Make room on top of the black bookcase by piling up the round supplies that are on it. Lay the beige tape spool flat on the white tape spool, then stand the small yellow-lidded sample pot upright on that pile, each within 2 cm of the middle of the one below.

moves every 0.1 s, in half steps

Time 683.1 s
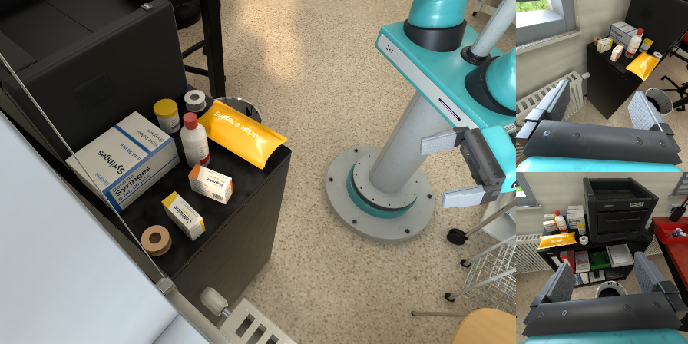C557 R514586487426532440433478571094 L573612324407536496496502600094

L500500500500500500460
L487504498500500500460
L467512491500502500460
L445522483501504497464
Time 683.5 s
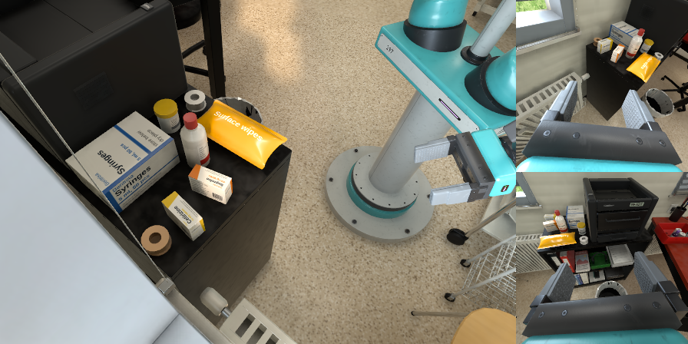C557 R515586487426532440433478571094 L568613322407536497497502600068

L425528478501504497500
L412532474501504497500
L405536471501504497500
L405536474501504497500
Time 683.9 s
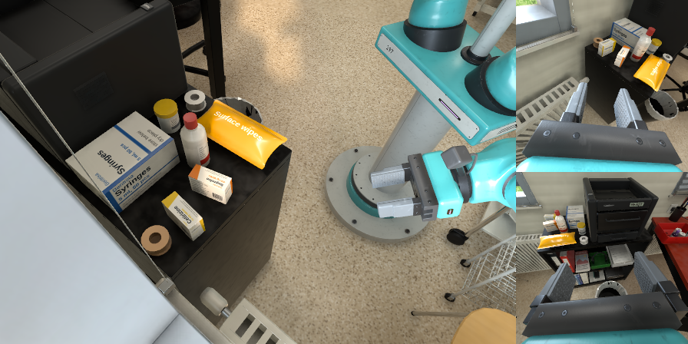C557 R515586487426532440433478571094 L548621316408539500501501600046

L406536475
L406536475501502497500
L406538475
L406538475501502497500
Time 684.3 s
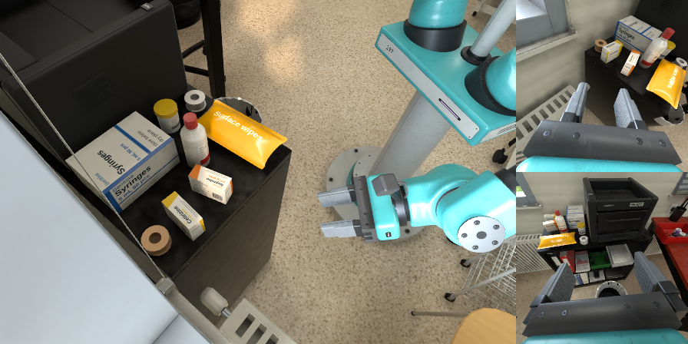C557 R515586487426532440433478571094 L527630311408540503503501600046

L404538476
L404538476
L405538478499500498500
L403538479
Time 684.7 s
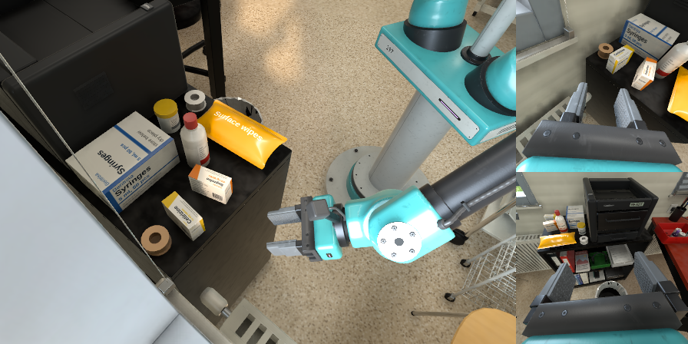C557 R514586487426532440433478571094 L506638307409542504505500600046

L403538479501500497500
L406540480501498497500
L405540482
L409538485
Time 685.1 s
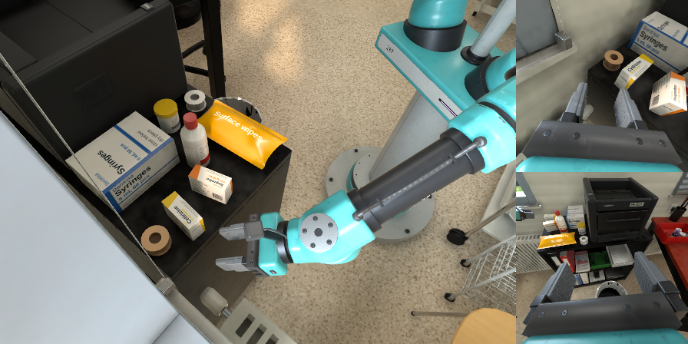C557 R514586487426532440433478571094 L485647303410543504505500600046

L420534488499496498500
L438526492
L453518494
L472510495
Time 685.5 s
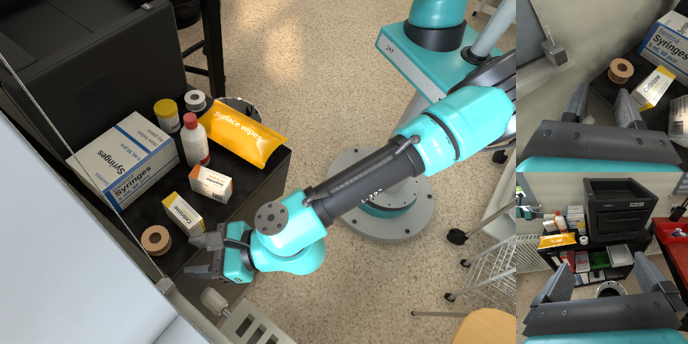C557 R514586487426532440433478571094 L473653301410544503504500600046

hold
hold
hold
L498502501
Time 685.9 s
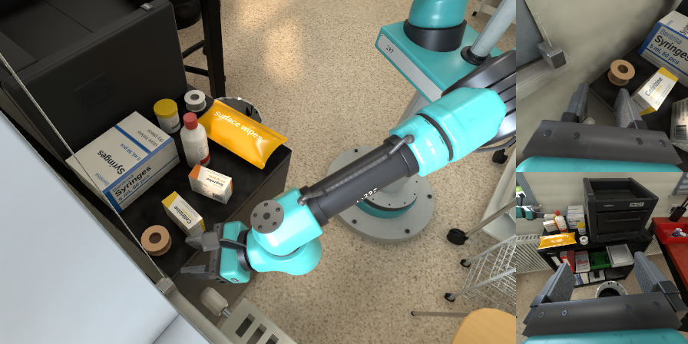C557 R514586487426532440433478571094 L472653301410544503503500600046

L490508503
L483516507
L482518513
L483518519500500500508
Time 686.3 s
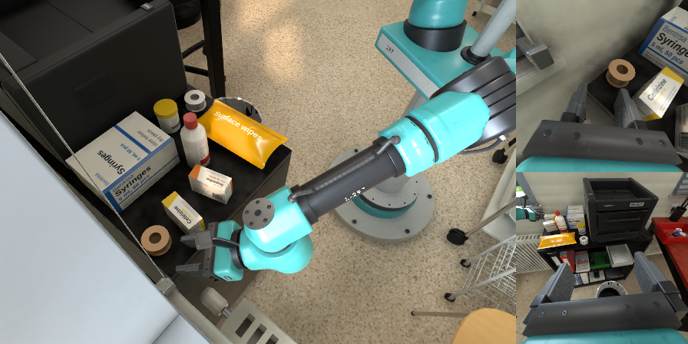C557 R514586487426532440433478571094 L469656303410544503503500600046

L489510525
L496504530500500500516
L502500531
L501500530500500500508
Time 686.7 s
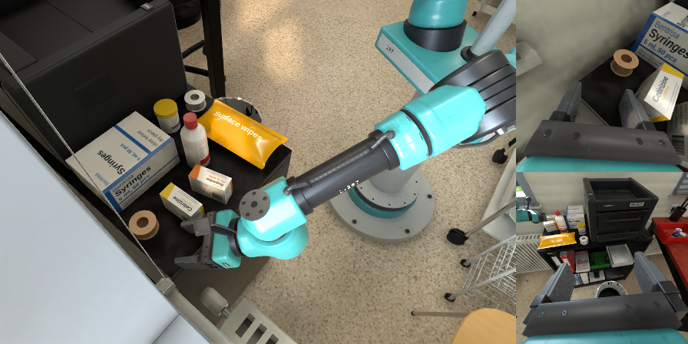C557 R514586487426532440433478571094 L468657310410544503503500600066

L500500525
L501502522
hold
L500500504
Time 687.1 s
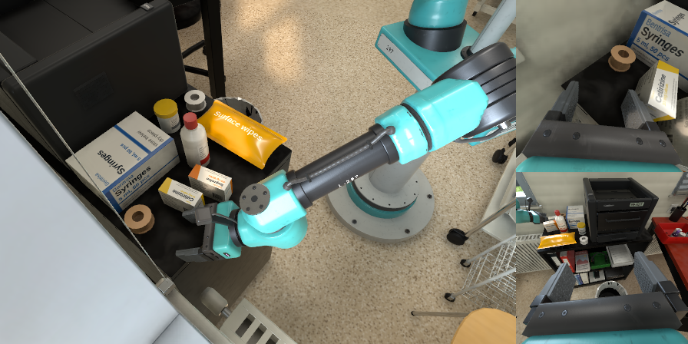C557 R514586487426532440433478571094 L468657313410544503503500600070

hold
hold
L499482494500500500475
L497464490499502498500
L492450493499510494500
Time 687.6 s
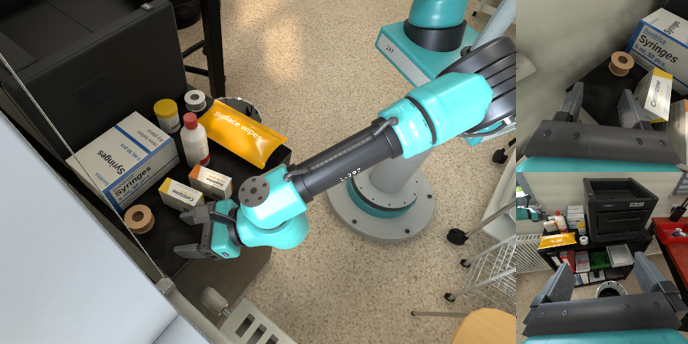C557 R514586487426532440433478571094 L468652312411545504505500600052

L487446501500518491500
L486446512498522488500
L489454525497522486500
L488466544498524488500
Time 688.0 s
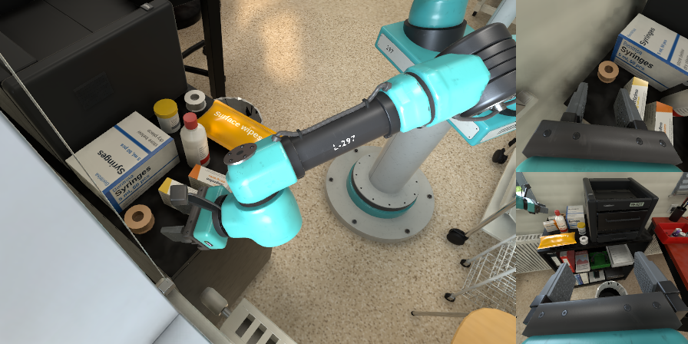C557 R515586487426532440433478571094 L465641316417553518522501598045

L492484555498524488500
L495502565498524488500
L496508562497524490500
L498512549498520492500
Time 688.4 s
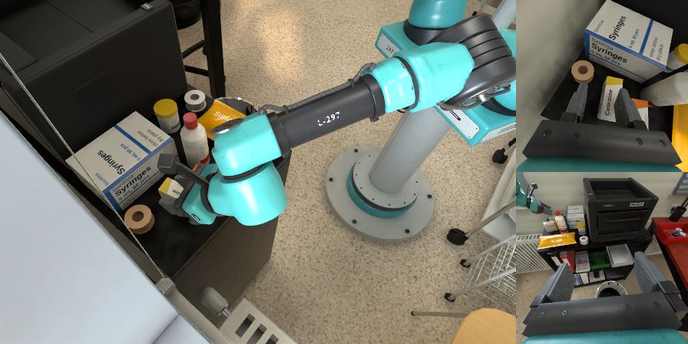C557 R514586487426532440433478571094 L464641329426560531539500592045

L499508535497514495500
L501506518
L501502506
hold
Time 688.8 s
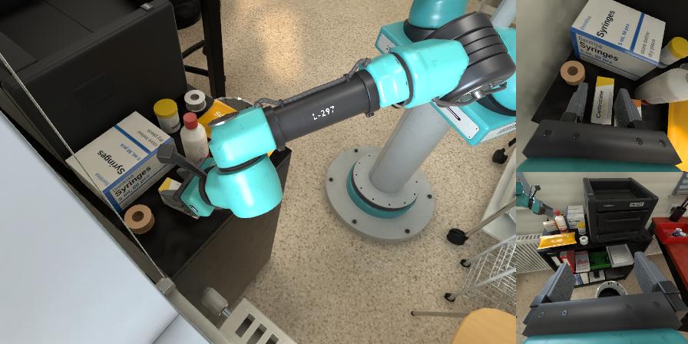C557 R514586487426532440433478571094 L464642333429561534543500590045

hold
L498514505
L497530511
L493538513
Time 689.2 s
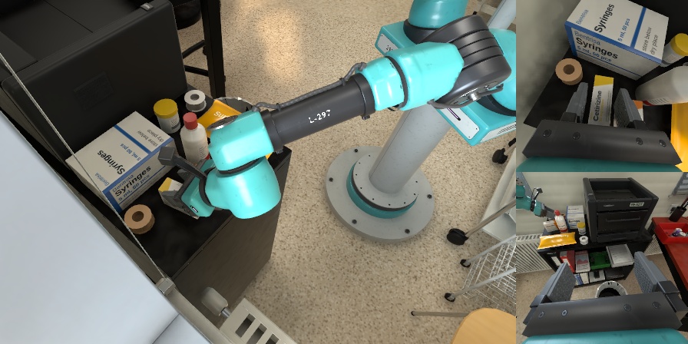C557 R515586487426532440433478571094 L464646334429561534543500590045

L491538508
L490532506
L493522504
L496508500500500500500
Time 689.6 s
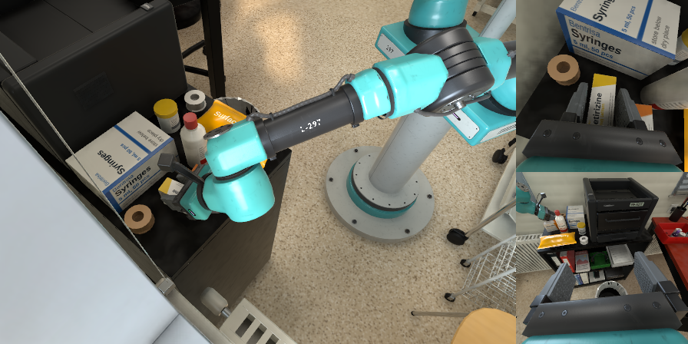C557 R515586487426532440433478571094 L462652335429561534543500590045

hold
L500502500
L500500500500500500483
hold
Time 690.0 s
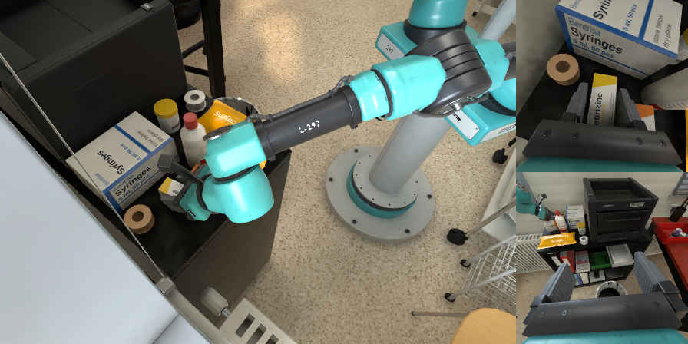C557 R514586487426532440433478571094 L462653335429562534543500590039

hold
hold
hold
hold
L502478499
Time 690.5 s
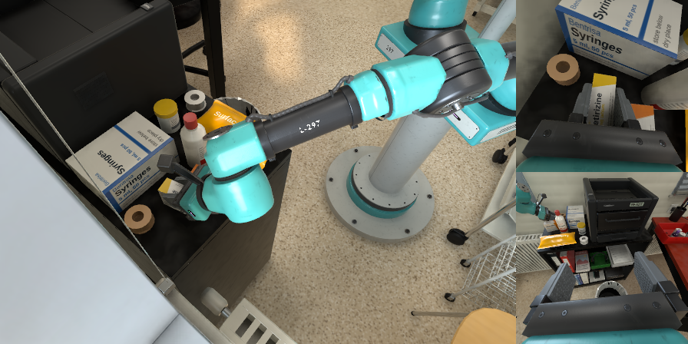C557 R514586487426532440433478571094 L462652335429562534543500590033

L503456498
L512432489500498500500
L524424482498496501500
L538426490
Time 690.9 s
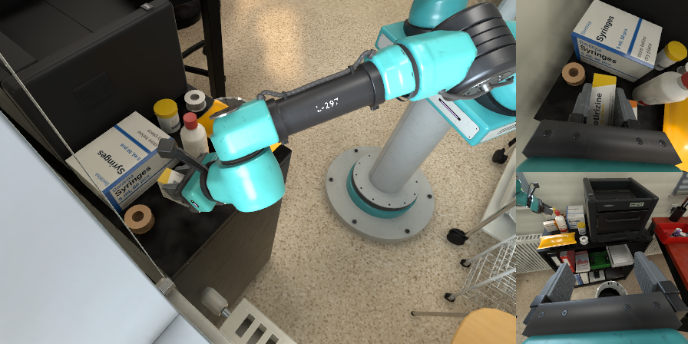C557 R514586487426532440433478571094 L465637333428561532541501591033

L547446510
L558462538502504499500
L568474560503508498500
L570490571502508496500
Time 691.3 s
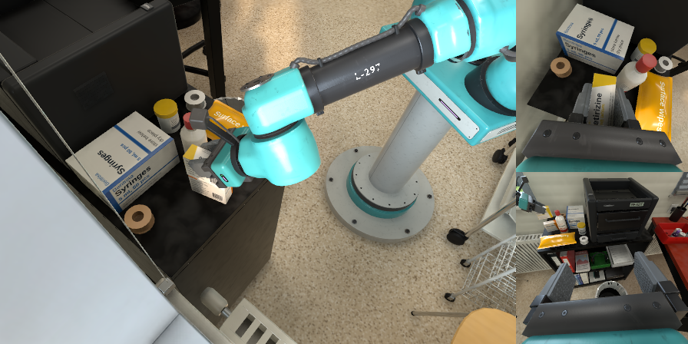C557 R514586487426532440433478571094 L479630342429561535544500590033

L562506569501506497500
L543526560
L525542548
L506554536
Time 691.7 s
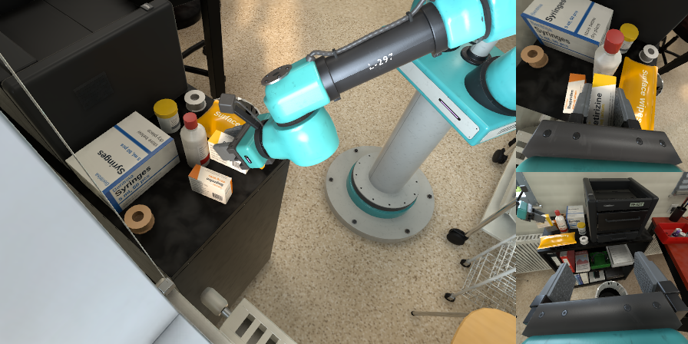C557 R515586487426532440433478571094 L487636354430562536545500589033

L496558521500498500500
L493554511500496500500
L494548506
L497540502
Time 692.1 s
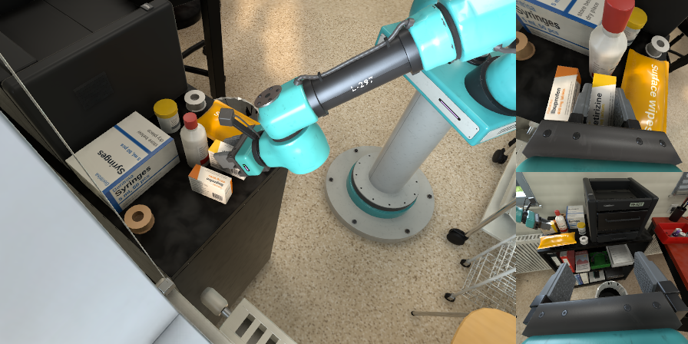C557 R515586487426532440433478571094 L486647356429562535544500590033

L498534501
L500524500
L500518500500498500500
L500510500
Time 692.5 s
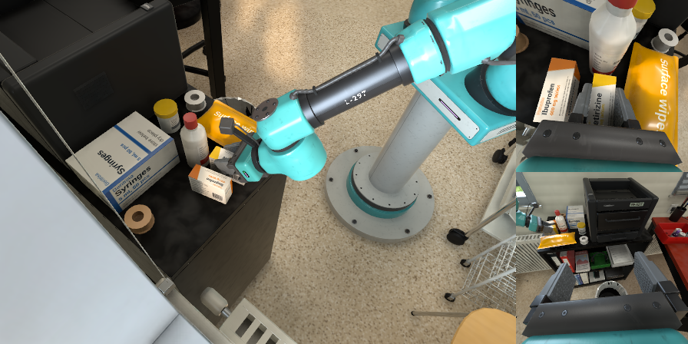C557 R514586487426532440433478571094 L486652357429562534543500590033

hold
hold
L500502500500500500513
hold
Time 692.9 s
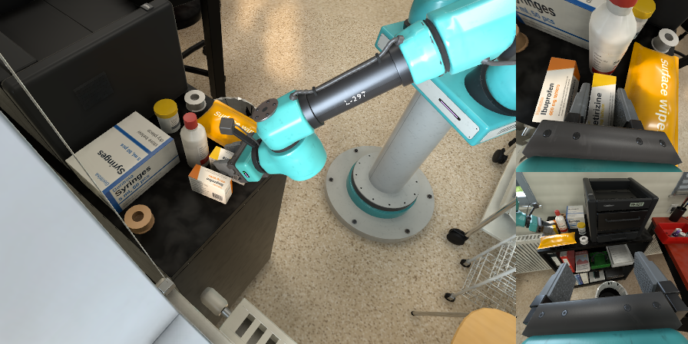C557 R514586487426532440433478571094 L486653357429562534543500590043

hold
hold
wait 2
L505480497
L507456496
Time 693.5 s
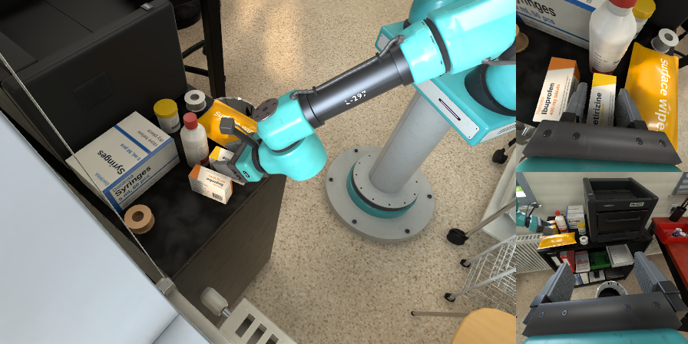C557 R514587487426532440433478571094 L486651356429562534543500590046

L499430498503496498500
L487416498504490495500
L475424489502484496500
L465448471502480499526
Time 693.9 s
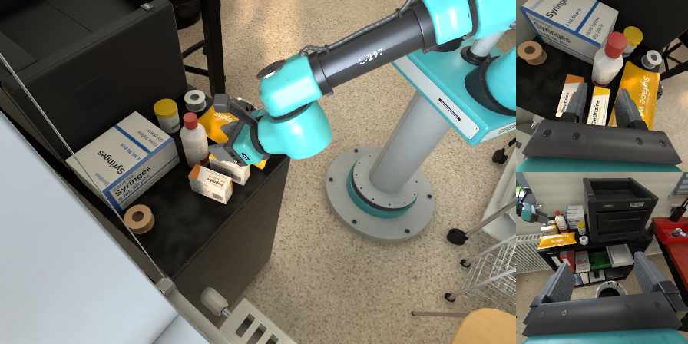C557 R515586487426532440433478571094 L484635355428562531537497593046

L452472447499476503500
L444496429497474506500
L433518423498472508500
L431530427497472511500
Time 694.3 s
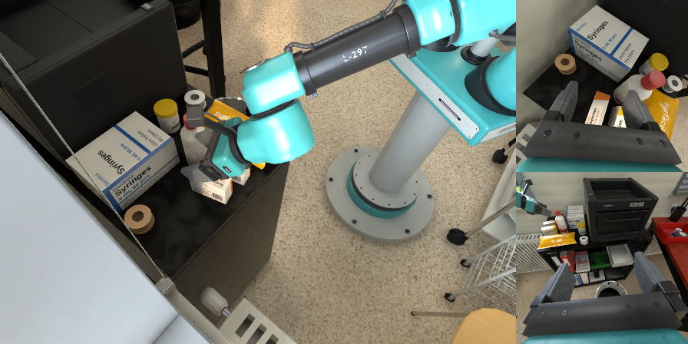C557 R515586487426532440433478571094 L471633341422560516519498598072

L427544436498474513500
L429552444501476513500
L440558451501478513500
L454554459498482513500
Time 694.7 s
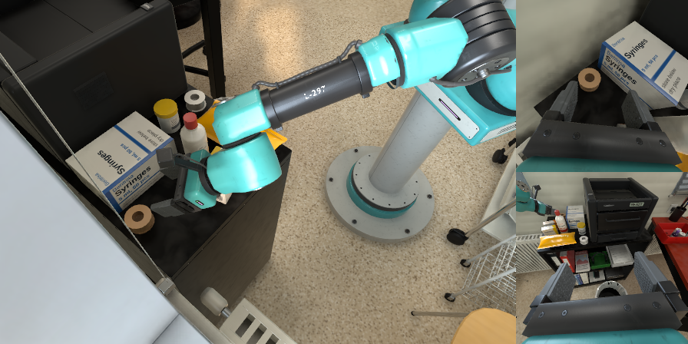C557 R514586487426532440433478571094 L457644328415553501501499600072

L468544472498488513500
L478536482499492510500
L491520492498496505500
hold
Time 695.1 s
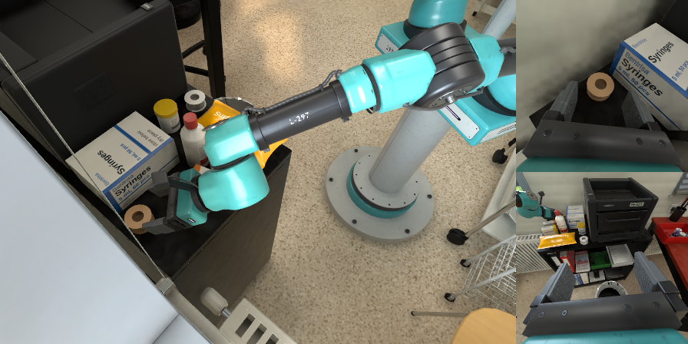C557 R514586487426532440433478571094 L452651324412547495495500600072

hold
hold
L487510498501496502500
L474518499501492502500
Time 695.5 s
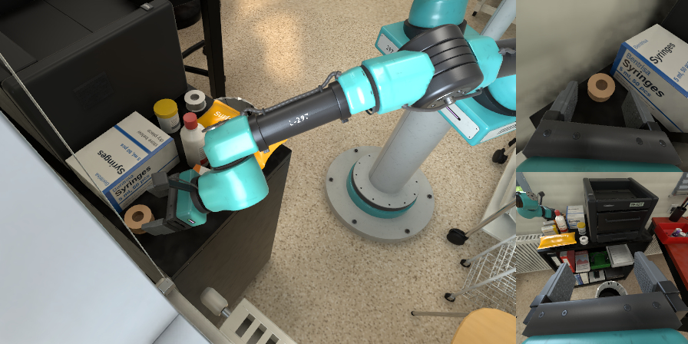C557 R515586487426532440433478571094 L451651324412547494493500600072

L470524501501492502500
L471520498499494503500
L474520499
L479516500499498503500
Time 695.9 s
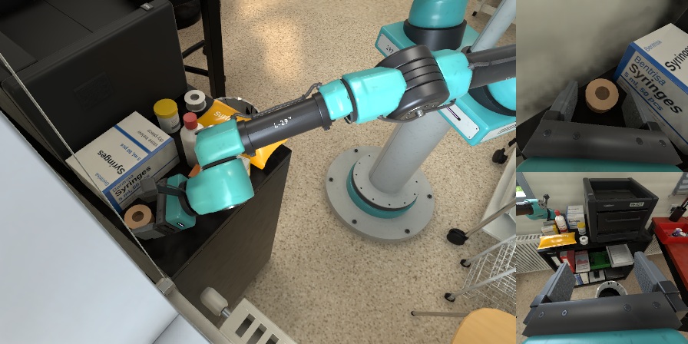C557 R514586487426532440433478571094 L445656323412546490489500599072

L486514499
L490510499
L495506498
hold
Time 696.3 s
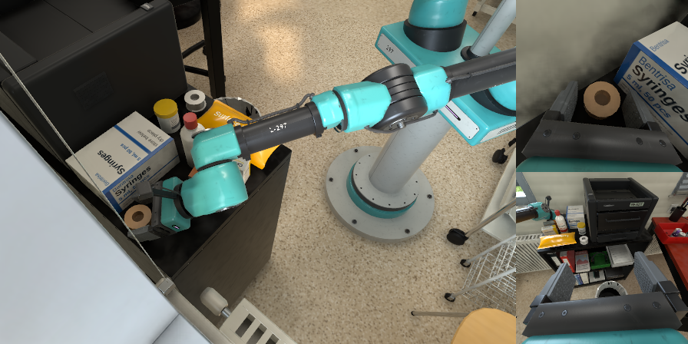C557 R514586487426532440433478571094 L442659323411545490489500599072

L500500500
hold
hold
L498500501500500500460
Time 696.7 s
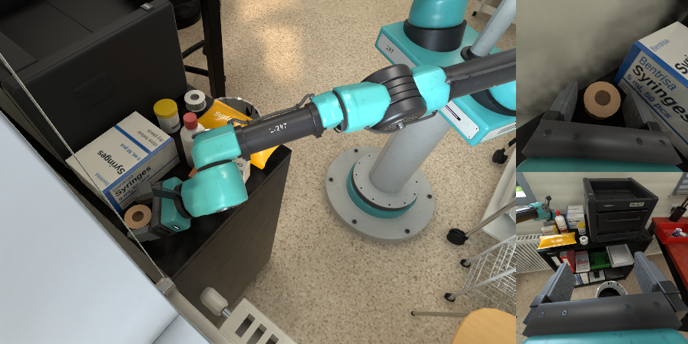C557 R514586487426532440433478571094 L443659323411545490489500599072

L500500500500500500460
L501502502499500498460
L501498497500500500460
L498502501500500500460
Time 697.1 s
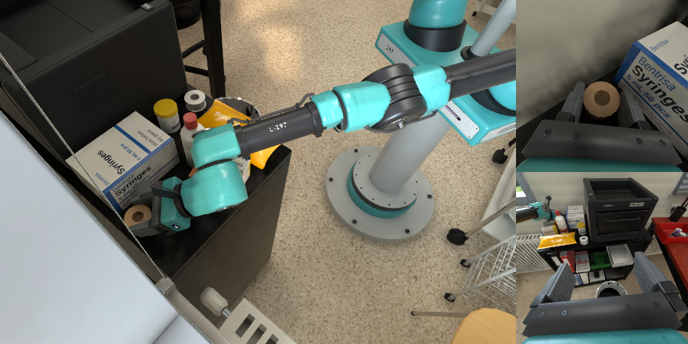C557 R514586487426532440433478571094 L442658323411545490489500599052

L500502500500500500490
L501502502500500500490
L500502500500500500490
hold
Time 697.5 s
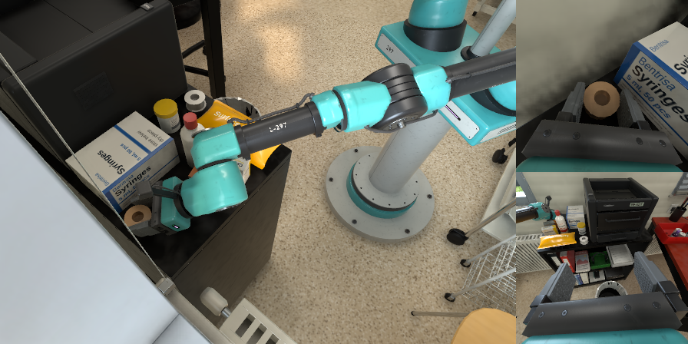C557 R515586487426532440433478571094 L442658323411545490488500599052

hold
hold
hold
hold
L504482500
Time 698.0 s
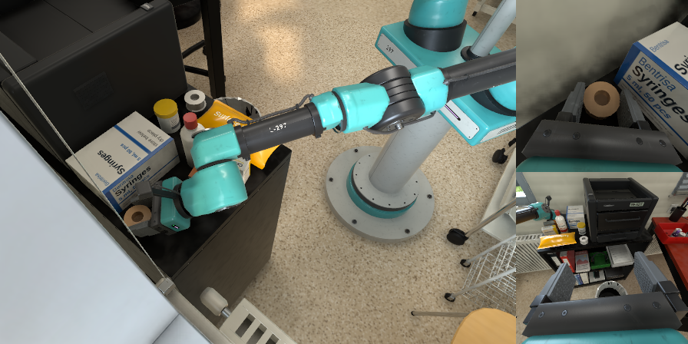C557 R514586487426532440433478571094 L442658323411545490488500599052

L513458502
L520428512502504499500
L522418527501510497500
L524408539501512497500
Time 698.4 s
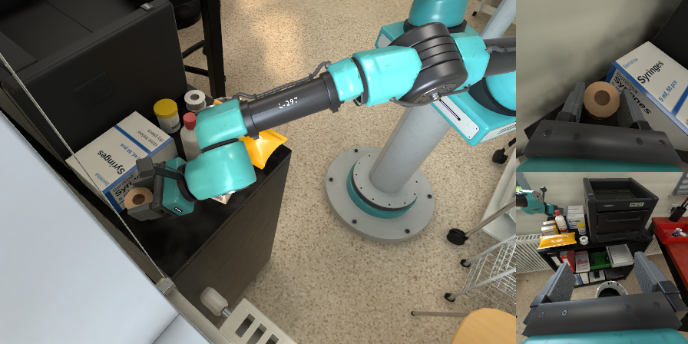C557 R514586487426532440433478571094 L446643327411545493493500600052

L522412552501514497500
L520418564499514498500
L516426574500512500500
L512434583501512502500
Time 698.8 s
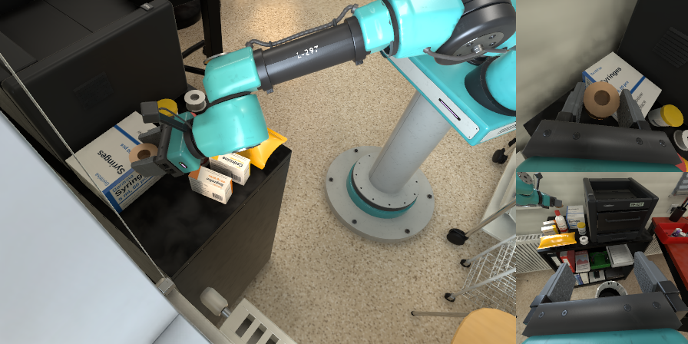C557 R514586487426532440433478571094 L451625342411546502502500600052

L510446591501510502500
L508462596501508502500
L510474600501506502500
L516492601
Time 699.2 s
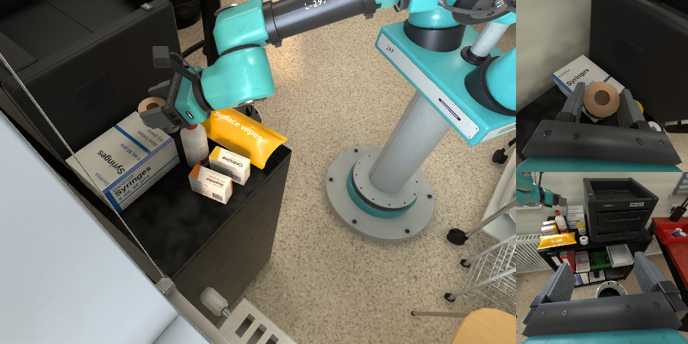C557 R514586487426532440433478571094 L453618363411544506507500600052

L520506601500504500500
L523526597500502500500
L524542587500498500500
L525556580502496499500
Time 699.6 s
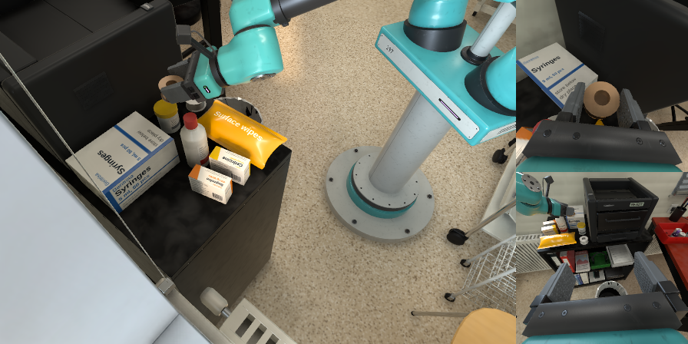C557 R514586487426532440433478571094 L458624384411544506507500600052

L525566573502494499500
L521566562499494498500
L519560549499494498500
L513548536499494498500
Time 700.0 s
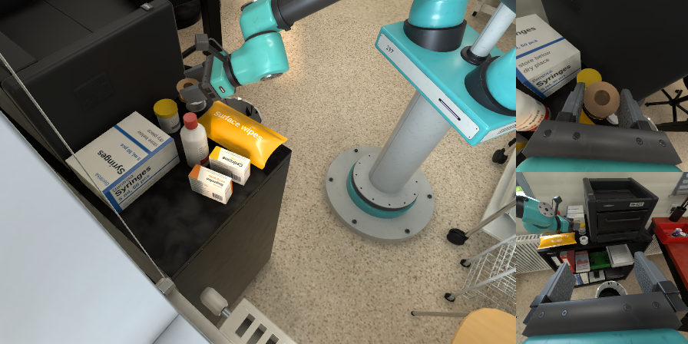C557 R514586487426532440433478571094 L463638396411545502502500600052

L509534525500494500500
L504516511
hold
hold
hold
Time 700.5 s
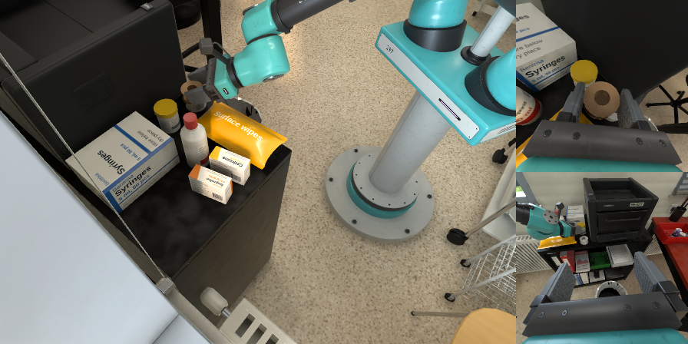C557 R514586487426532440433478571094 L464641398411545500500500600052

L498506513
L495516528
L495520532
L495522528
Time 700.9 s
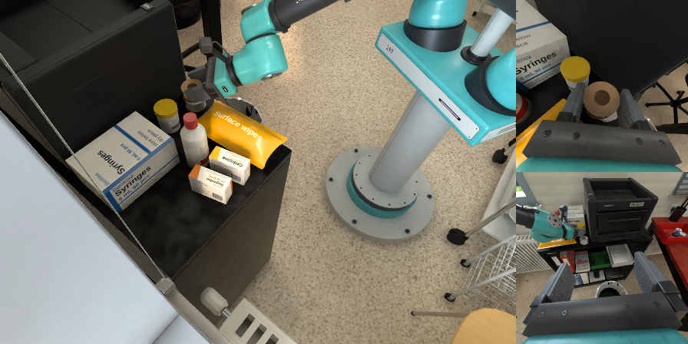C557 R514586487426532440433478571094 L463644403411545500500500600052

L495524524
L495522519
L496518514
L499518510
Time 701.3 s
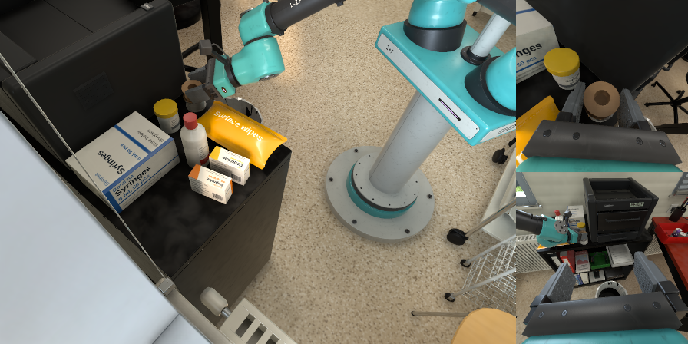C557 R514586487426532440433478571094 L462649407411545500500500600052

L500514504
L501510502
L500506500
hold
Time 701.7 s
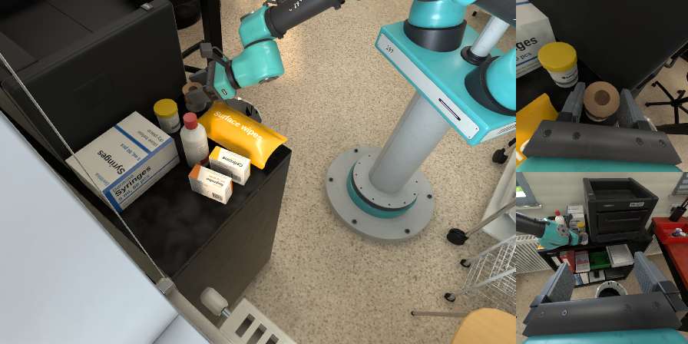C557 R515586487426532440433478571094 L462651408411545500500500600052

hold
L500502500500500500515
hold
hold
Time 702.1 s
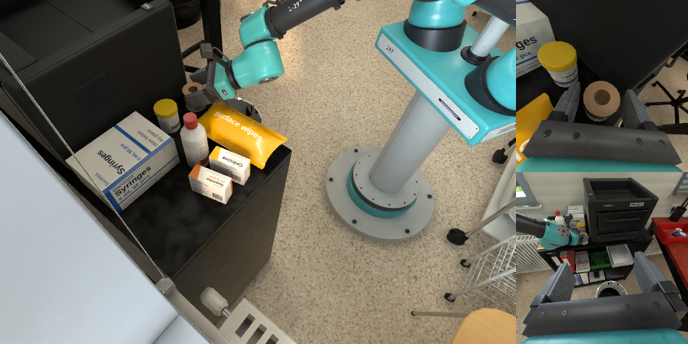C557 R514586487426532440433478571094 L462651408411545500500500600067

hold
hold
hold
L509480500500502500500
L514462501502506499500
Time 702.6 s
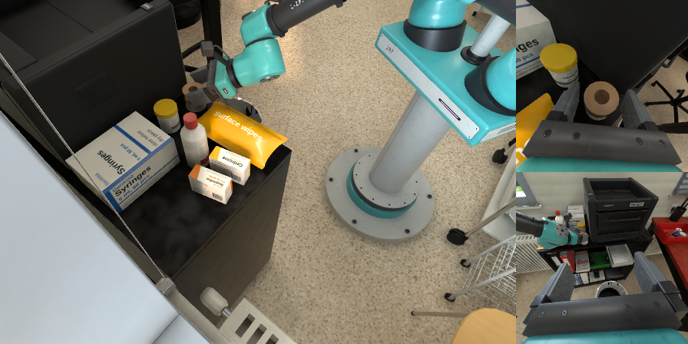C557 R515586487426532440433478571094 L463648408411545501501500600067

L505454497501516497500
L492462493502526495504
L486466480501524490500
L489474472498520488500
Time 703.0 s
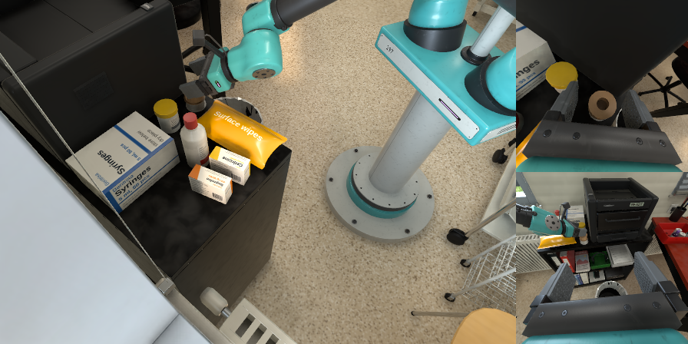C557 R514586487426532440433478571094 L462640405415550516517499598071

L486476462497516486500
L472488451496508481500
L463498443493502479500
L467506450493500483500
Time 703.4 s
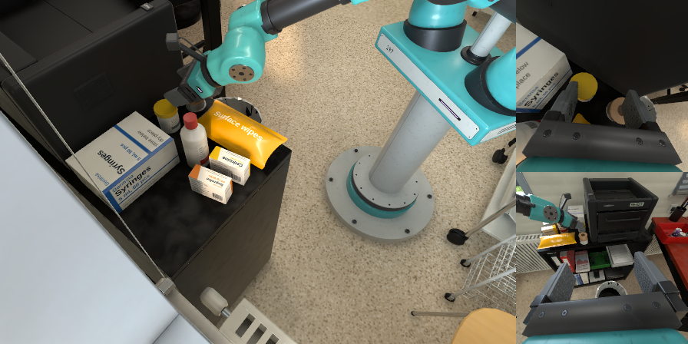C557 R515586487426532440433478571094 L456638394424562518523500597071

L475508464497498490500
L486506483
hold
hold
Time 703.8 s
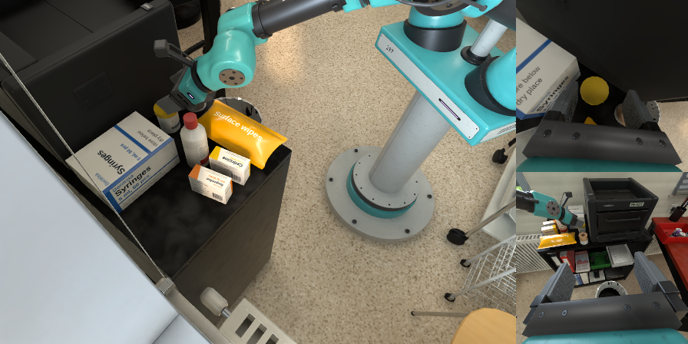C557 R514586487426532440433478571094 L453639391425564517522500597071

L499504498
L490516494
L482530489
L479538491
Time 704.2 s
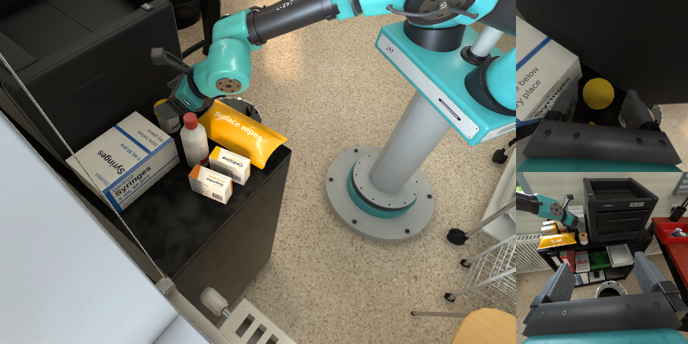C557 R515586487426532440433478571094 L451644390425564517522500597071

L477540497
L482536501
L489526501
L494512501
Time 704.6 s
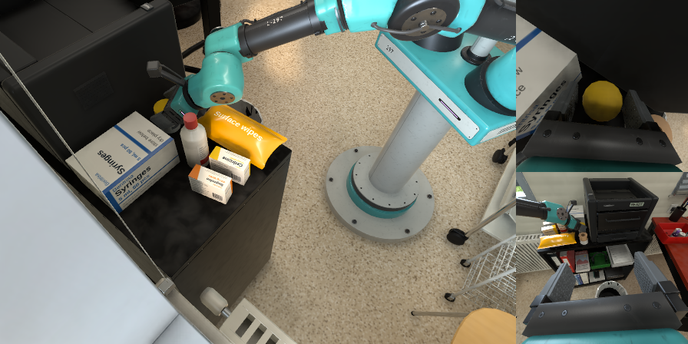C557 R514586487426532440433478571094 L447651390425564517522500597071

hold
L500500500
hold
L500500500500500500460
L500500500500500500460
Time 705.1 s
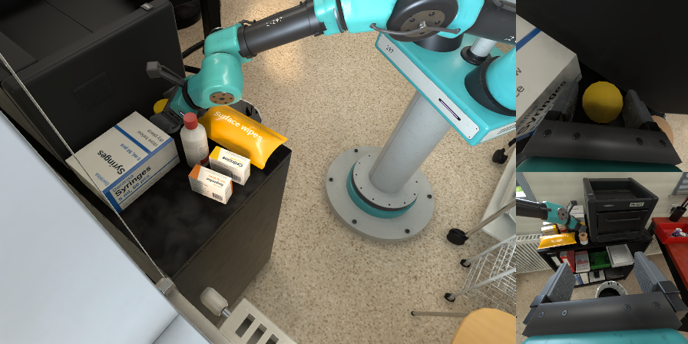C557 R514586487426532440433478571094 L447651390425564517522500597066

L500500500500500500460
L500500500500500500460
L500500500500500500490
L500500500500500500490
L501498502500500500490
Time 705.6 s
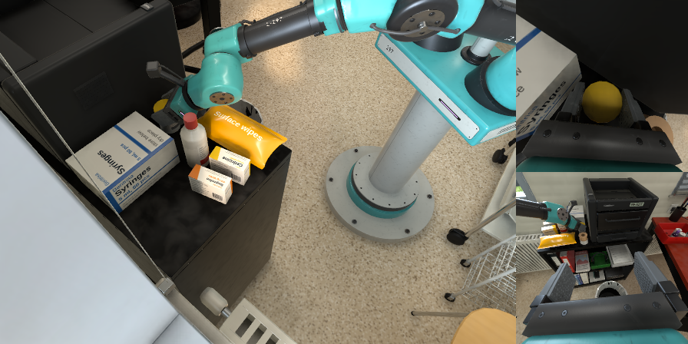C557 R514586487426532440433478571094 L447651390425564517522500597053

L506480503
L512458505
L516432507498502501500
L519416512500506500500
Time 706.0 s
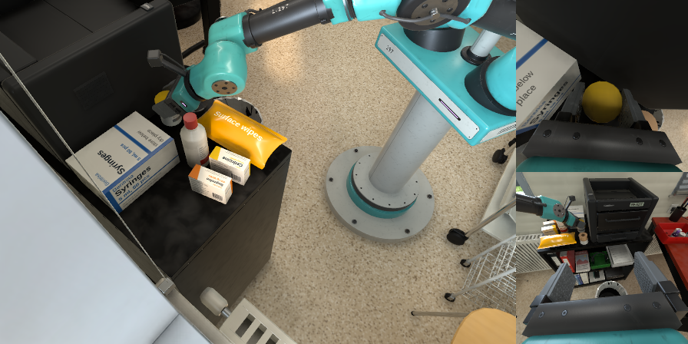C557 R514587487426532440433478571094 L450642391425564517523500597053

L526426517499512498500
L534450527499516498500
L534474543500518500500
L534488556500518500500
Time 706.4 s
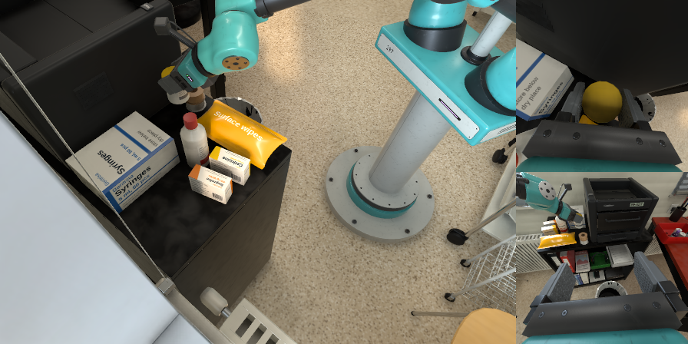C557 R515586487426532440433478571094 L456630397427564525533501594053

L527500551502514499500
L519504538502510499500
L511506519
L504500507
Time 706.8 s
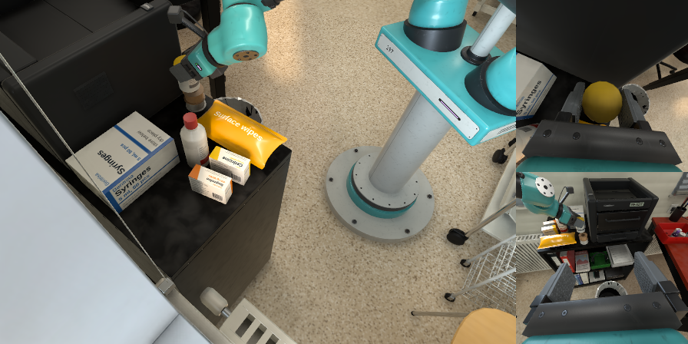C557 R515586487426532440433478571094 L461630405430564531540500592053

hold
hold
L502512508
L503522517
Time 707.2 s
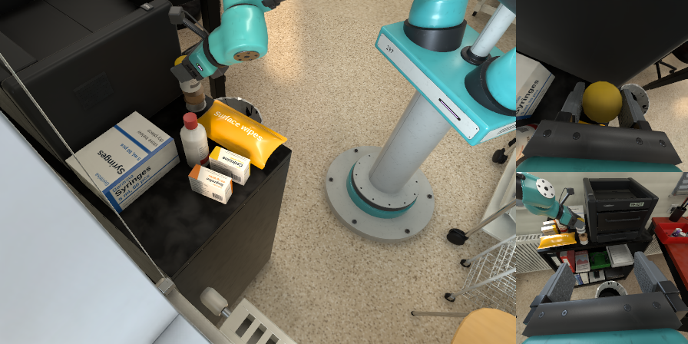C557 R514586487426532440433478571094 L461632407430564531540500592053

L503524517
L501522511
L501518506
L501514502
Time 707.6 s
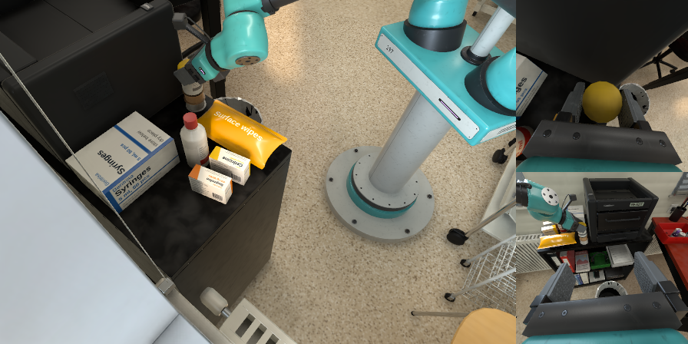C557 R515586487426532440433478571094 L461636409430564531540500592053

L500506500
hold
hold
L500502500500500500530
hold
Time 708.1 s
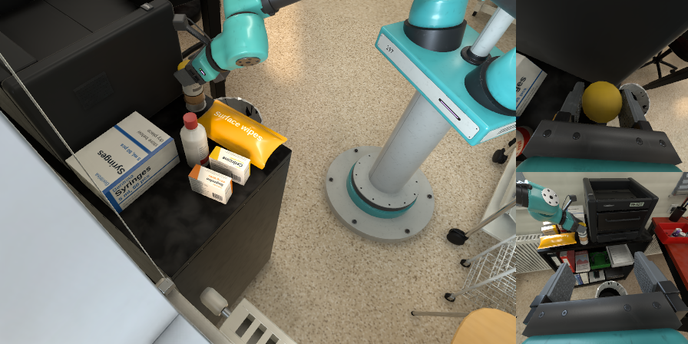C557 R514586487426532440433478571094 L461637409430564531540500592059

hold
hold
hold
hold
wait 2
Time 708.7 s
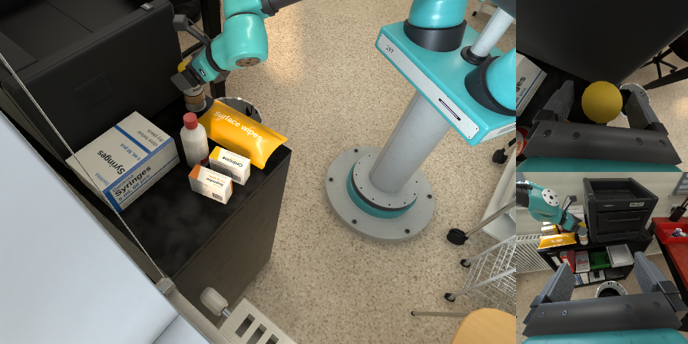C557 R514586487426532440433478571094 L461637409430564531540500592083

L512486493
L527472487500502500500
L546470472
L560478459501504502500
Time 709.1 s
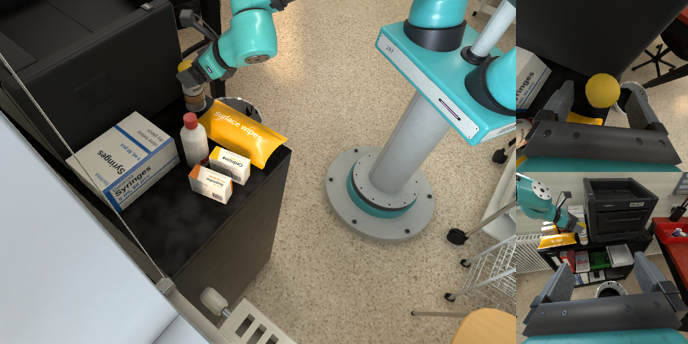C557 R514587487426532440433478571094 L467632406430564531541500591083

L565486445502504503500
L566496433502504503463
L560502423
L553506415501502502500
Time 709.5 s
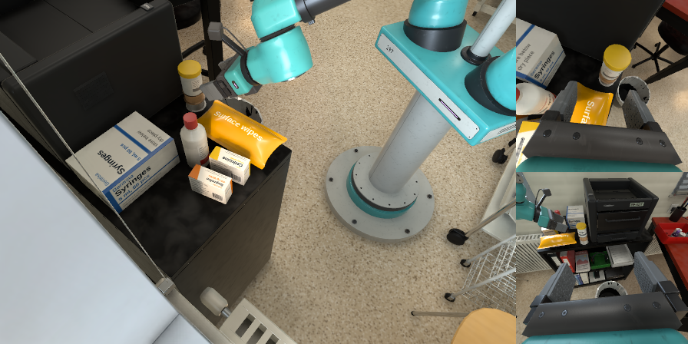C557 R515586487426532440433478571094 L481630392429562534543500590069

L546512410
L537518410501500502500
L525526410502500503500
L515532413502500503500
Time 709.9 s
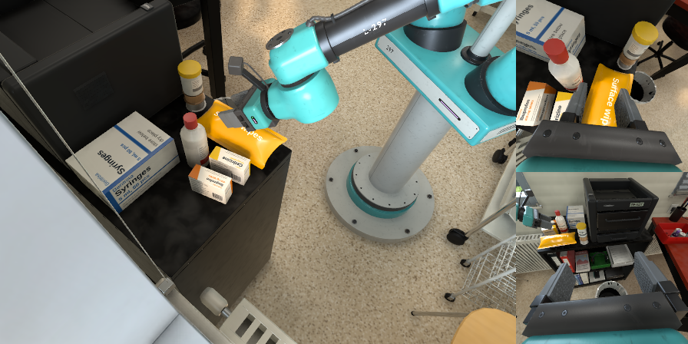C557 R515586487426532440433478571094 L489634372427560534543500590046

L507534423502500503500
L502534435
L500528452501500502500
L500520468
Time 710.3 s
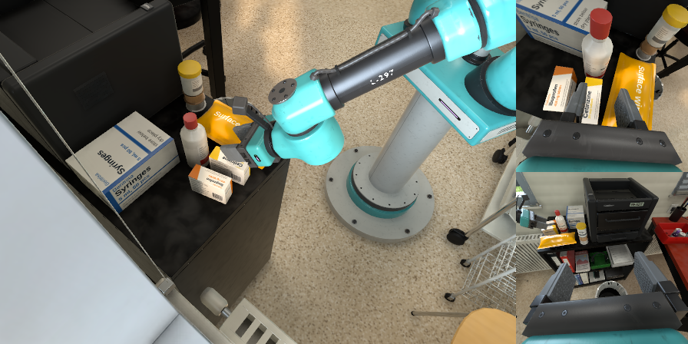C557 R515586487426532440433478571094 L490641358426558535543500590046

L500510484
hold
hold
hold
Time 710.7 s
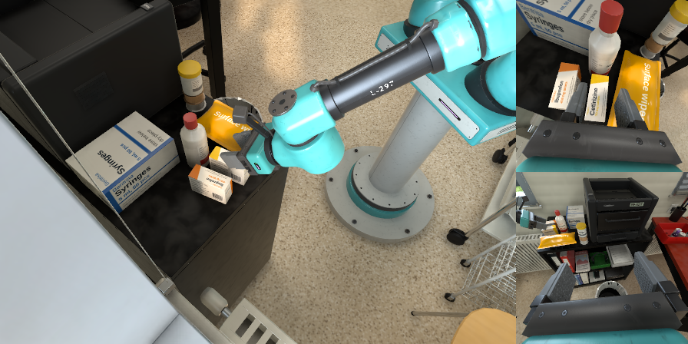C557 R514586487426532440433478571094 L490642356426558535543500590046

L496514498
L494528494
L492536498
L488534502
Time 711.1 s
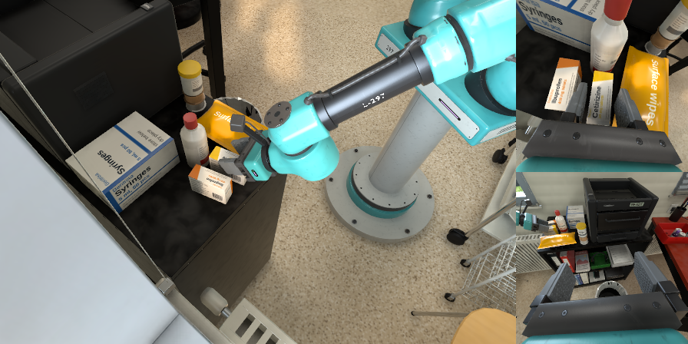C557 R514586487426532440433478571094 L489648355426558535543500590046

L489530504
L493522504
L497510502
hold
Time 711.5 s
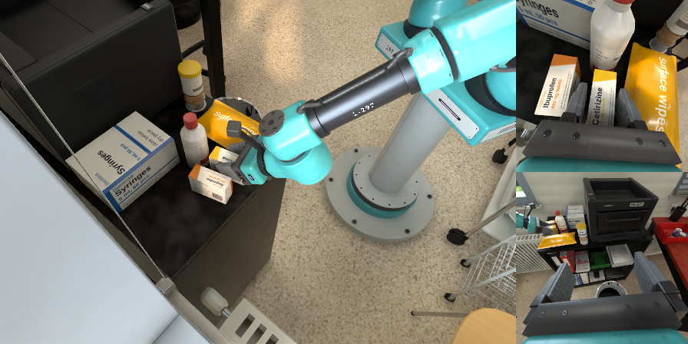C557 R514586487426532440433478571094 L487652356426558535543500590046

hold
L500500500500500500482
hold
hold
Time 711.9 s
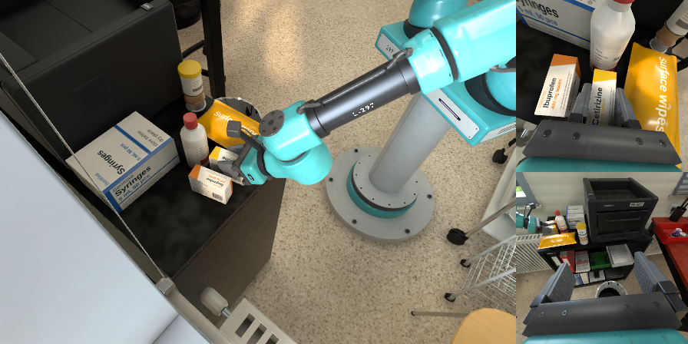C557 R514586487426532440433478571094 L487652356426558535543500590033

hold
hold
hold
L502480499
L501456497501502502500
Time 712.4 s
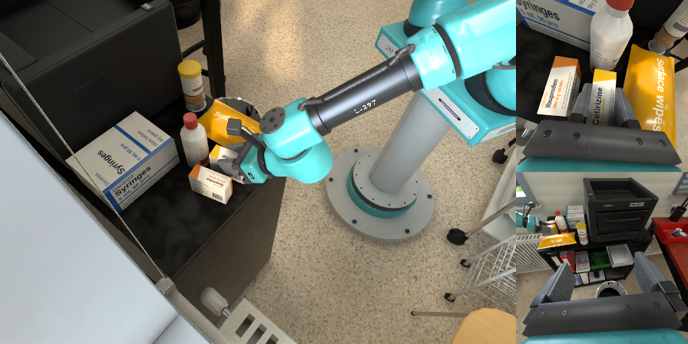C557 R515586487426532440433478571094 L487649356426557535543500590033

L504428491500504500500
L506416483502508499500
L503420473502510499500
L493440460500508500500
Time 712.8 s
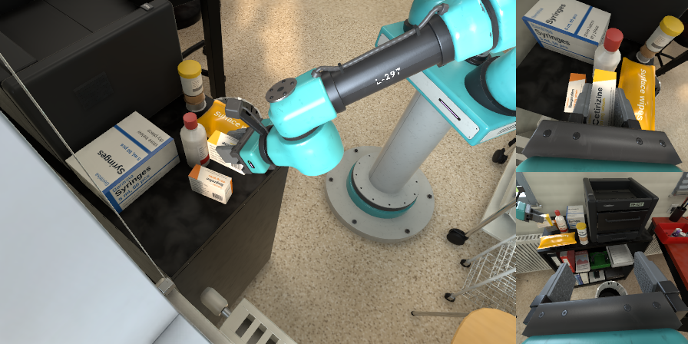C557 R515586487426532440433478571094 L488633351429557540548499588033

L469464444
L446488434500502500500
L438502431
L441510432499498503500
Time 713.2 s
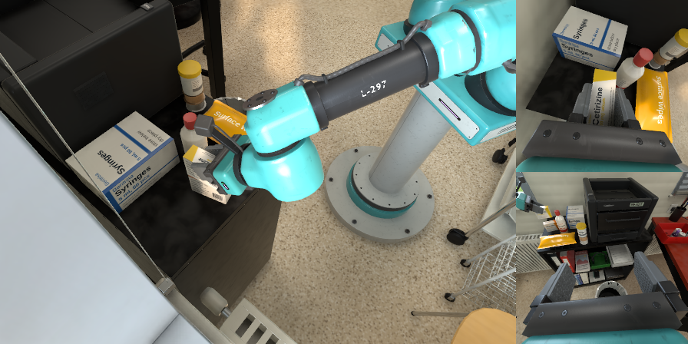C557 R515586487426532440433478571094 L477630337429558541550499587033

L449528442499498503500
L457542456
L463552471498502501500
L473556481
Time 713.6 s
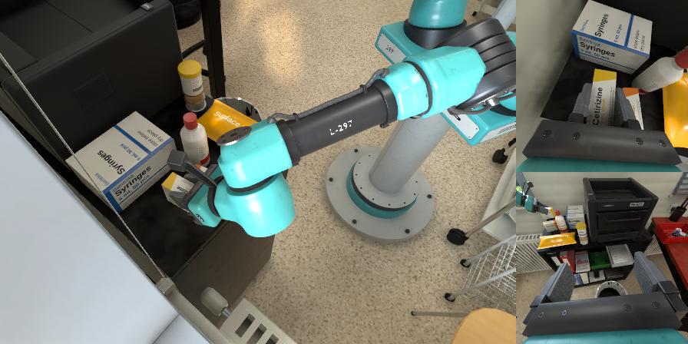C557 R514586487426532440433478571094 L468640328430558541551500586033

L482552489500502500500
L489546493
L494540497
L497532499
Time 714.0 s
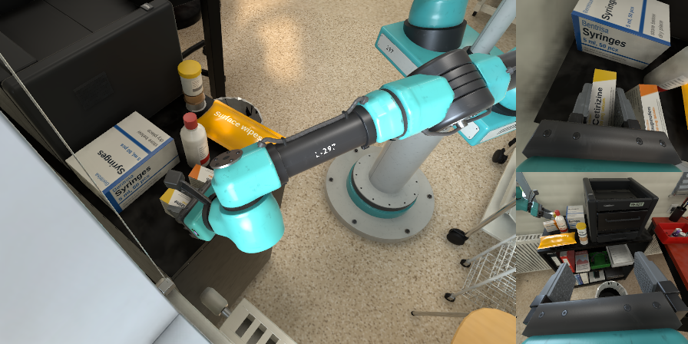C557 R514586487426532440433478571094 L466649327430558542551500586033

L500524500
L500518500
L499508498
hold
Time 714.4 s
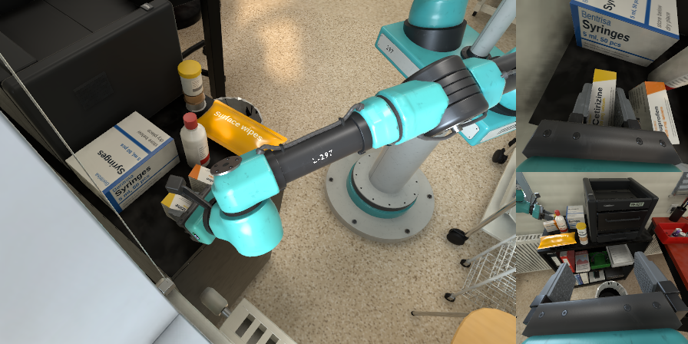C557 R514586487426532440433478571094 L466653326430558542551500586033

hold
hold
L500500500500500500527
hold
hold
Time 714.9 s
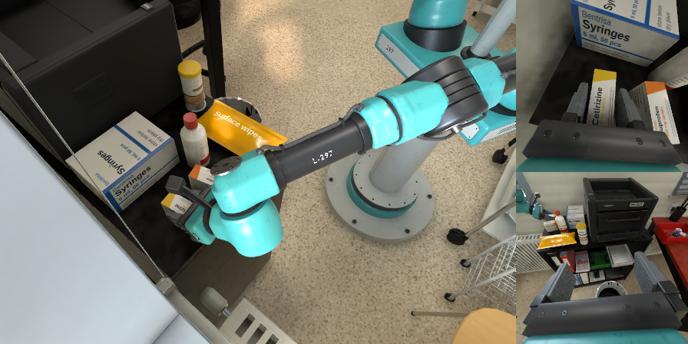C557 R514586487426532440433478571094 L466653326430558542551500586048

hold
hold
hold
L506492499
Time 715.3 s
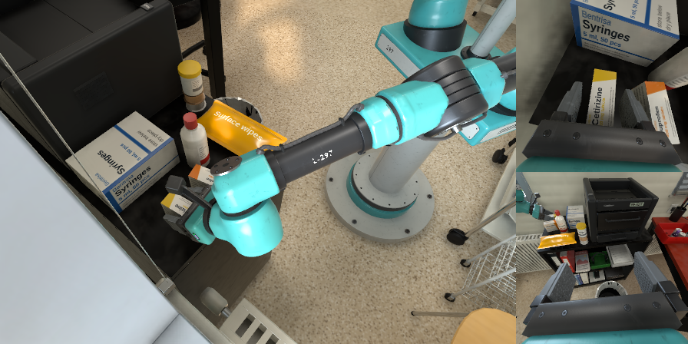C557 R514586487426532440433478571094 L466652327430558542551500586060

L513474495
L529454490500498500500
L547440490500496500500
L565434489499494498500
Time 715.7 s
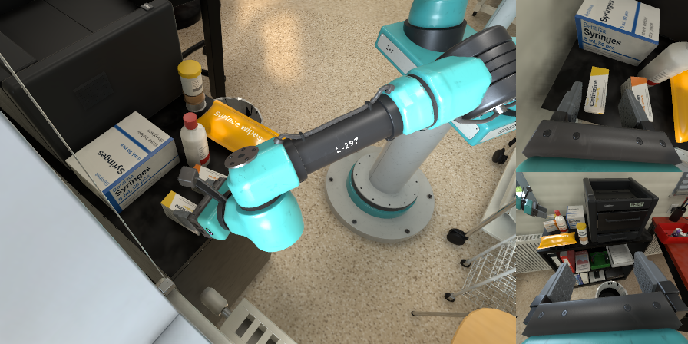C557 R514586487426532440433478571094 L474642324429557540549500587060

L577442493501492497500
L586450497498488497500
L590456500498484497500
L585458500500482496500
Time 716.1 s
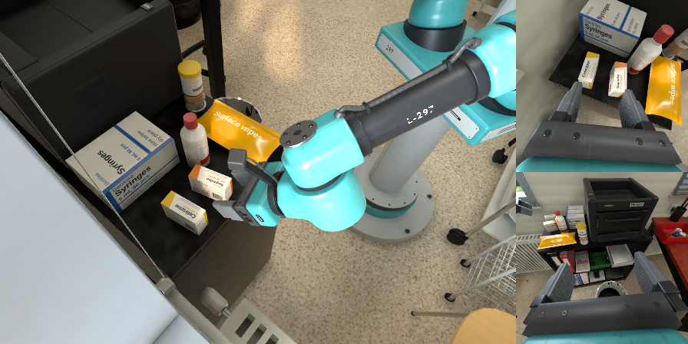C557 R515586487426532440433478571094 L493631324426559532539500592060

L574466497500482496500
L559470499498486497500
L542476497498488497500
L524484498
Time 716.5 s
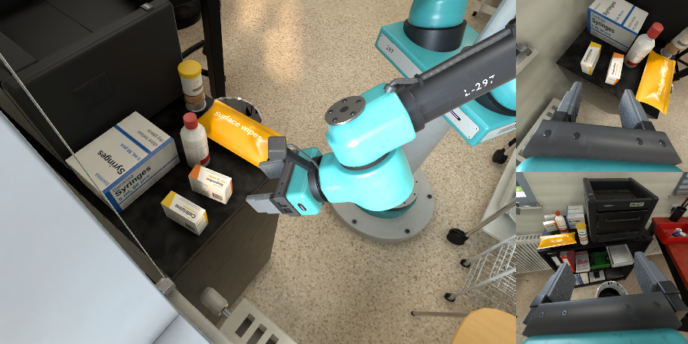C557 R515586487426532440433478571094 L504624323424561523529500596060

L511494499501498497500
hold
L498500501
hold
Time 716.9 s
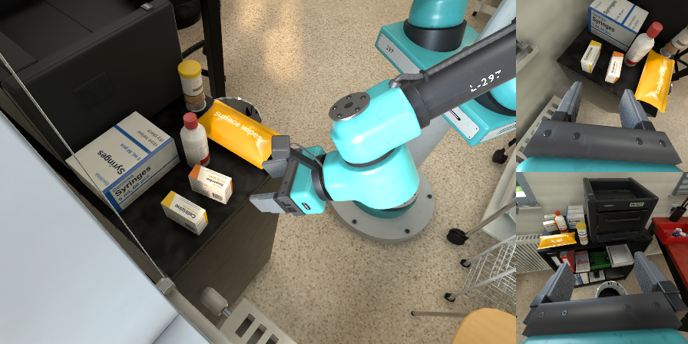C557 R515586487426532440433478571094 L505624323425562523529500596060

hold
hold
hold
hold
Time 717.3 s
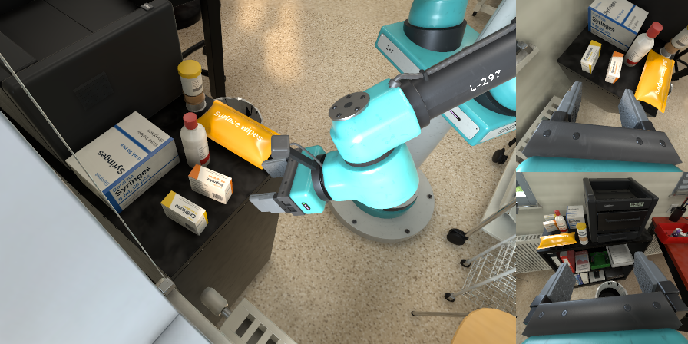C557 R514586487426532440433478571094 L505624323425562523529500596060

hold
hold
hold
hold
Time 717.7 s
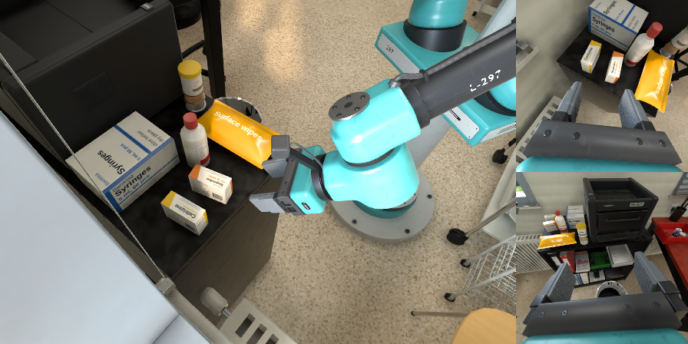C557 R514586487426532440433478571094 L505624323425562523529500596060

done
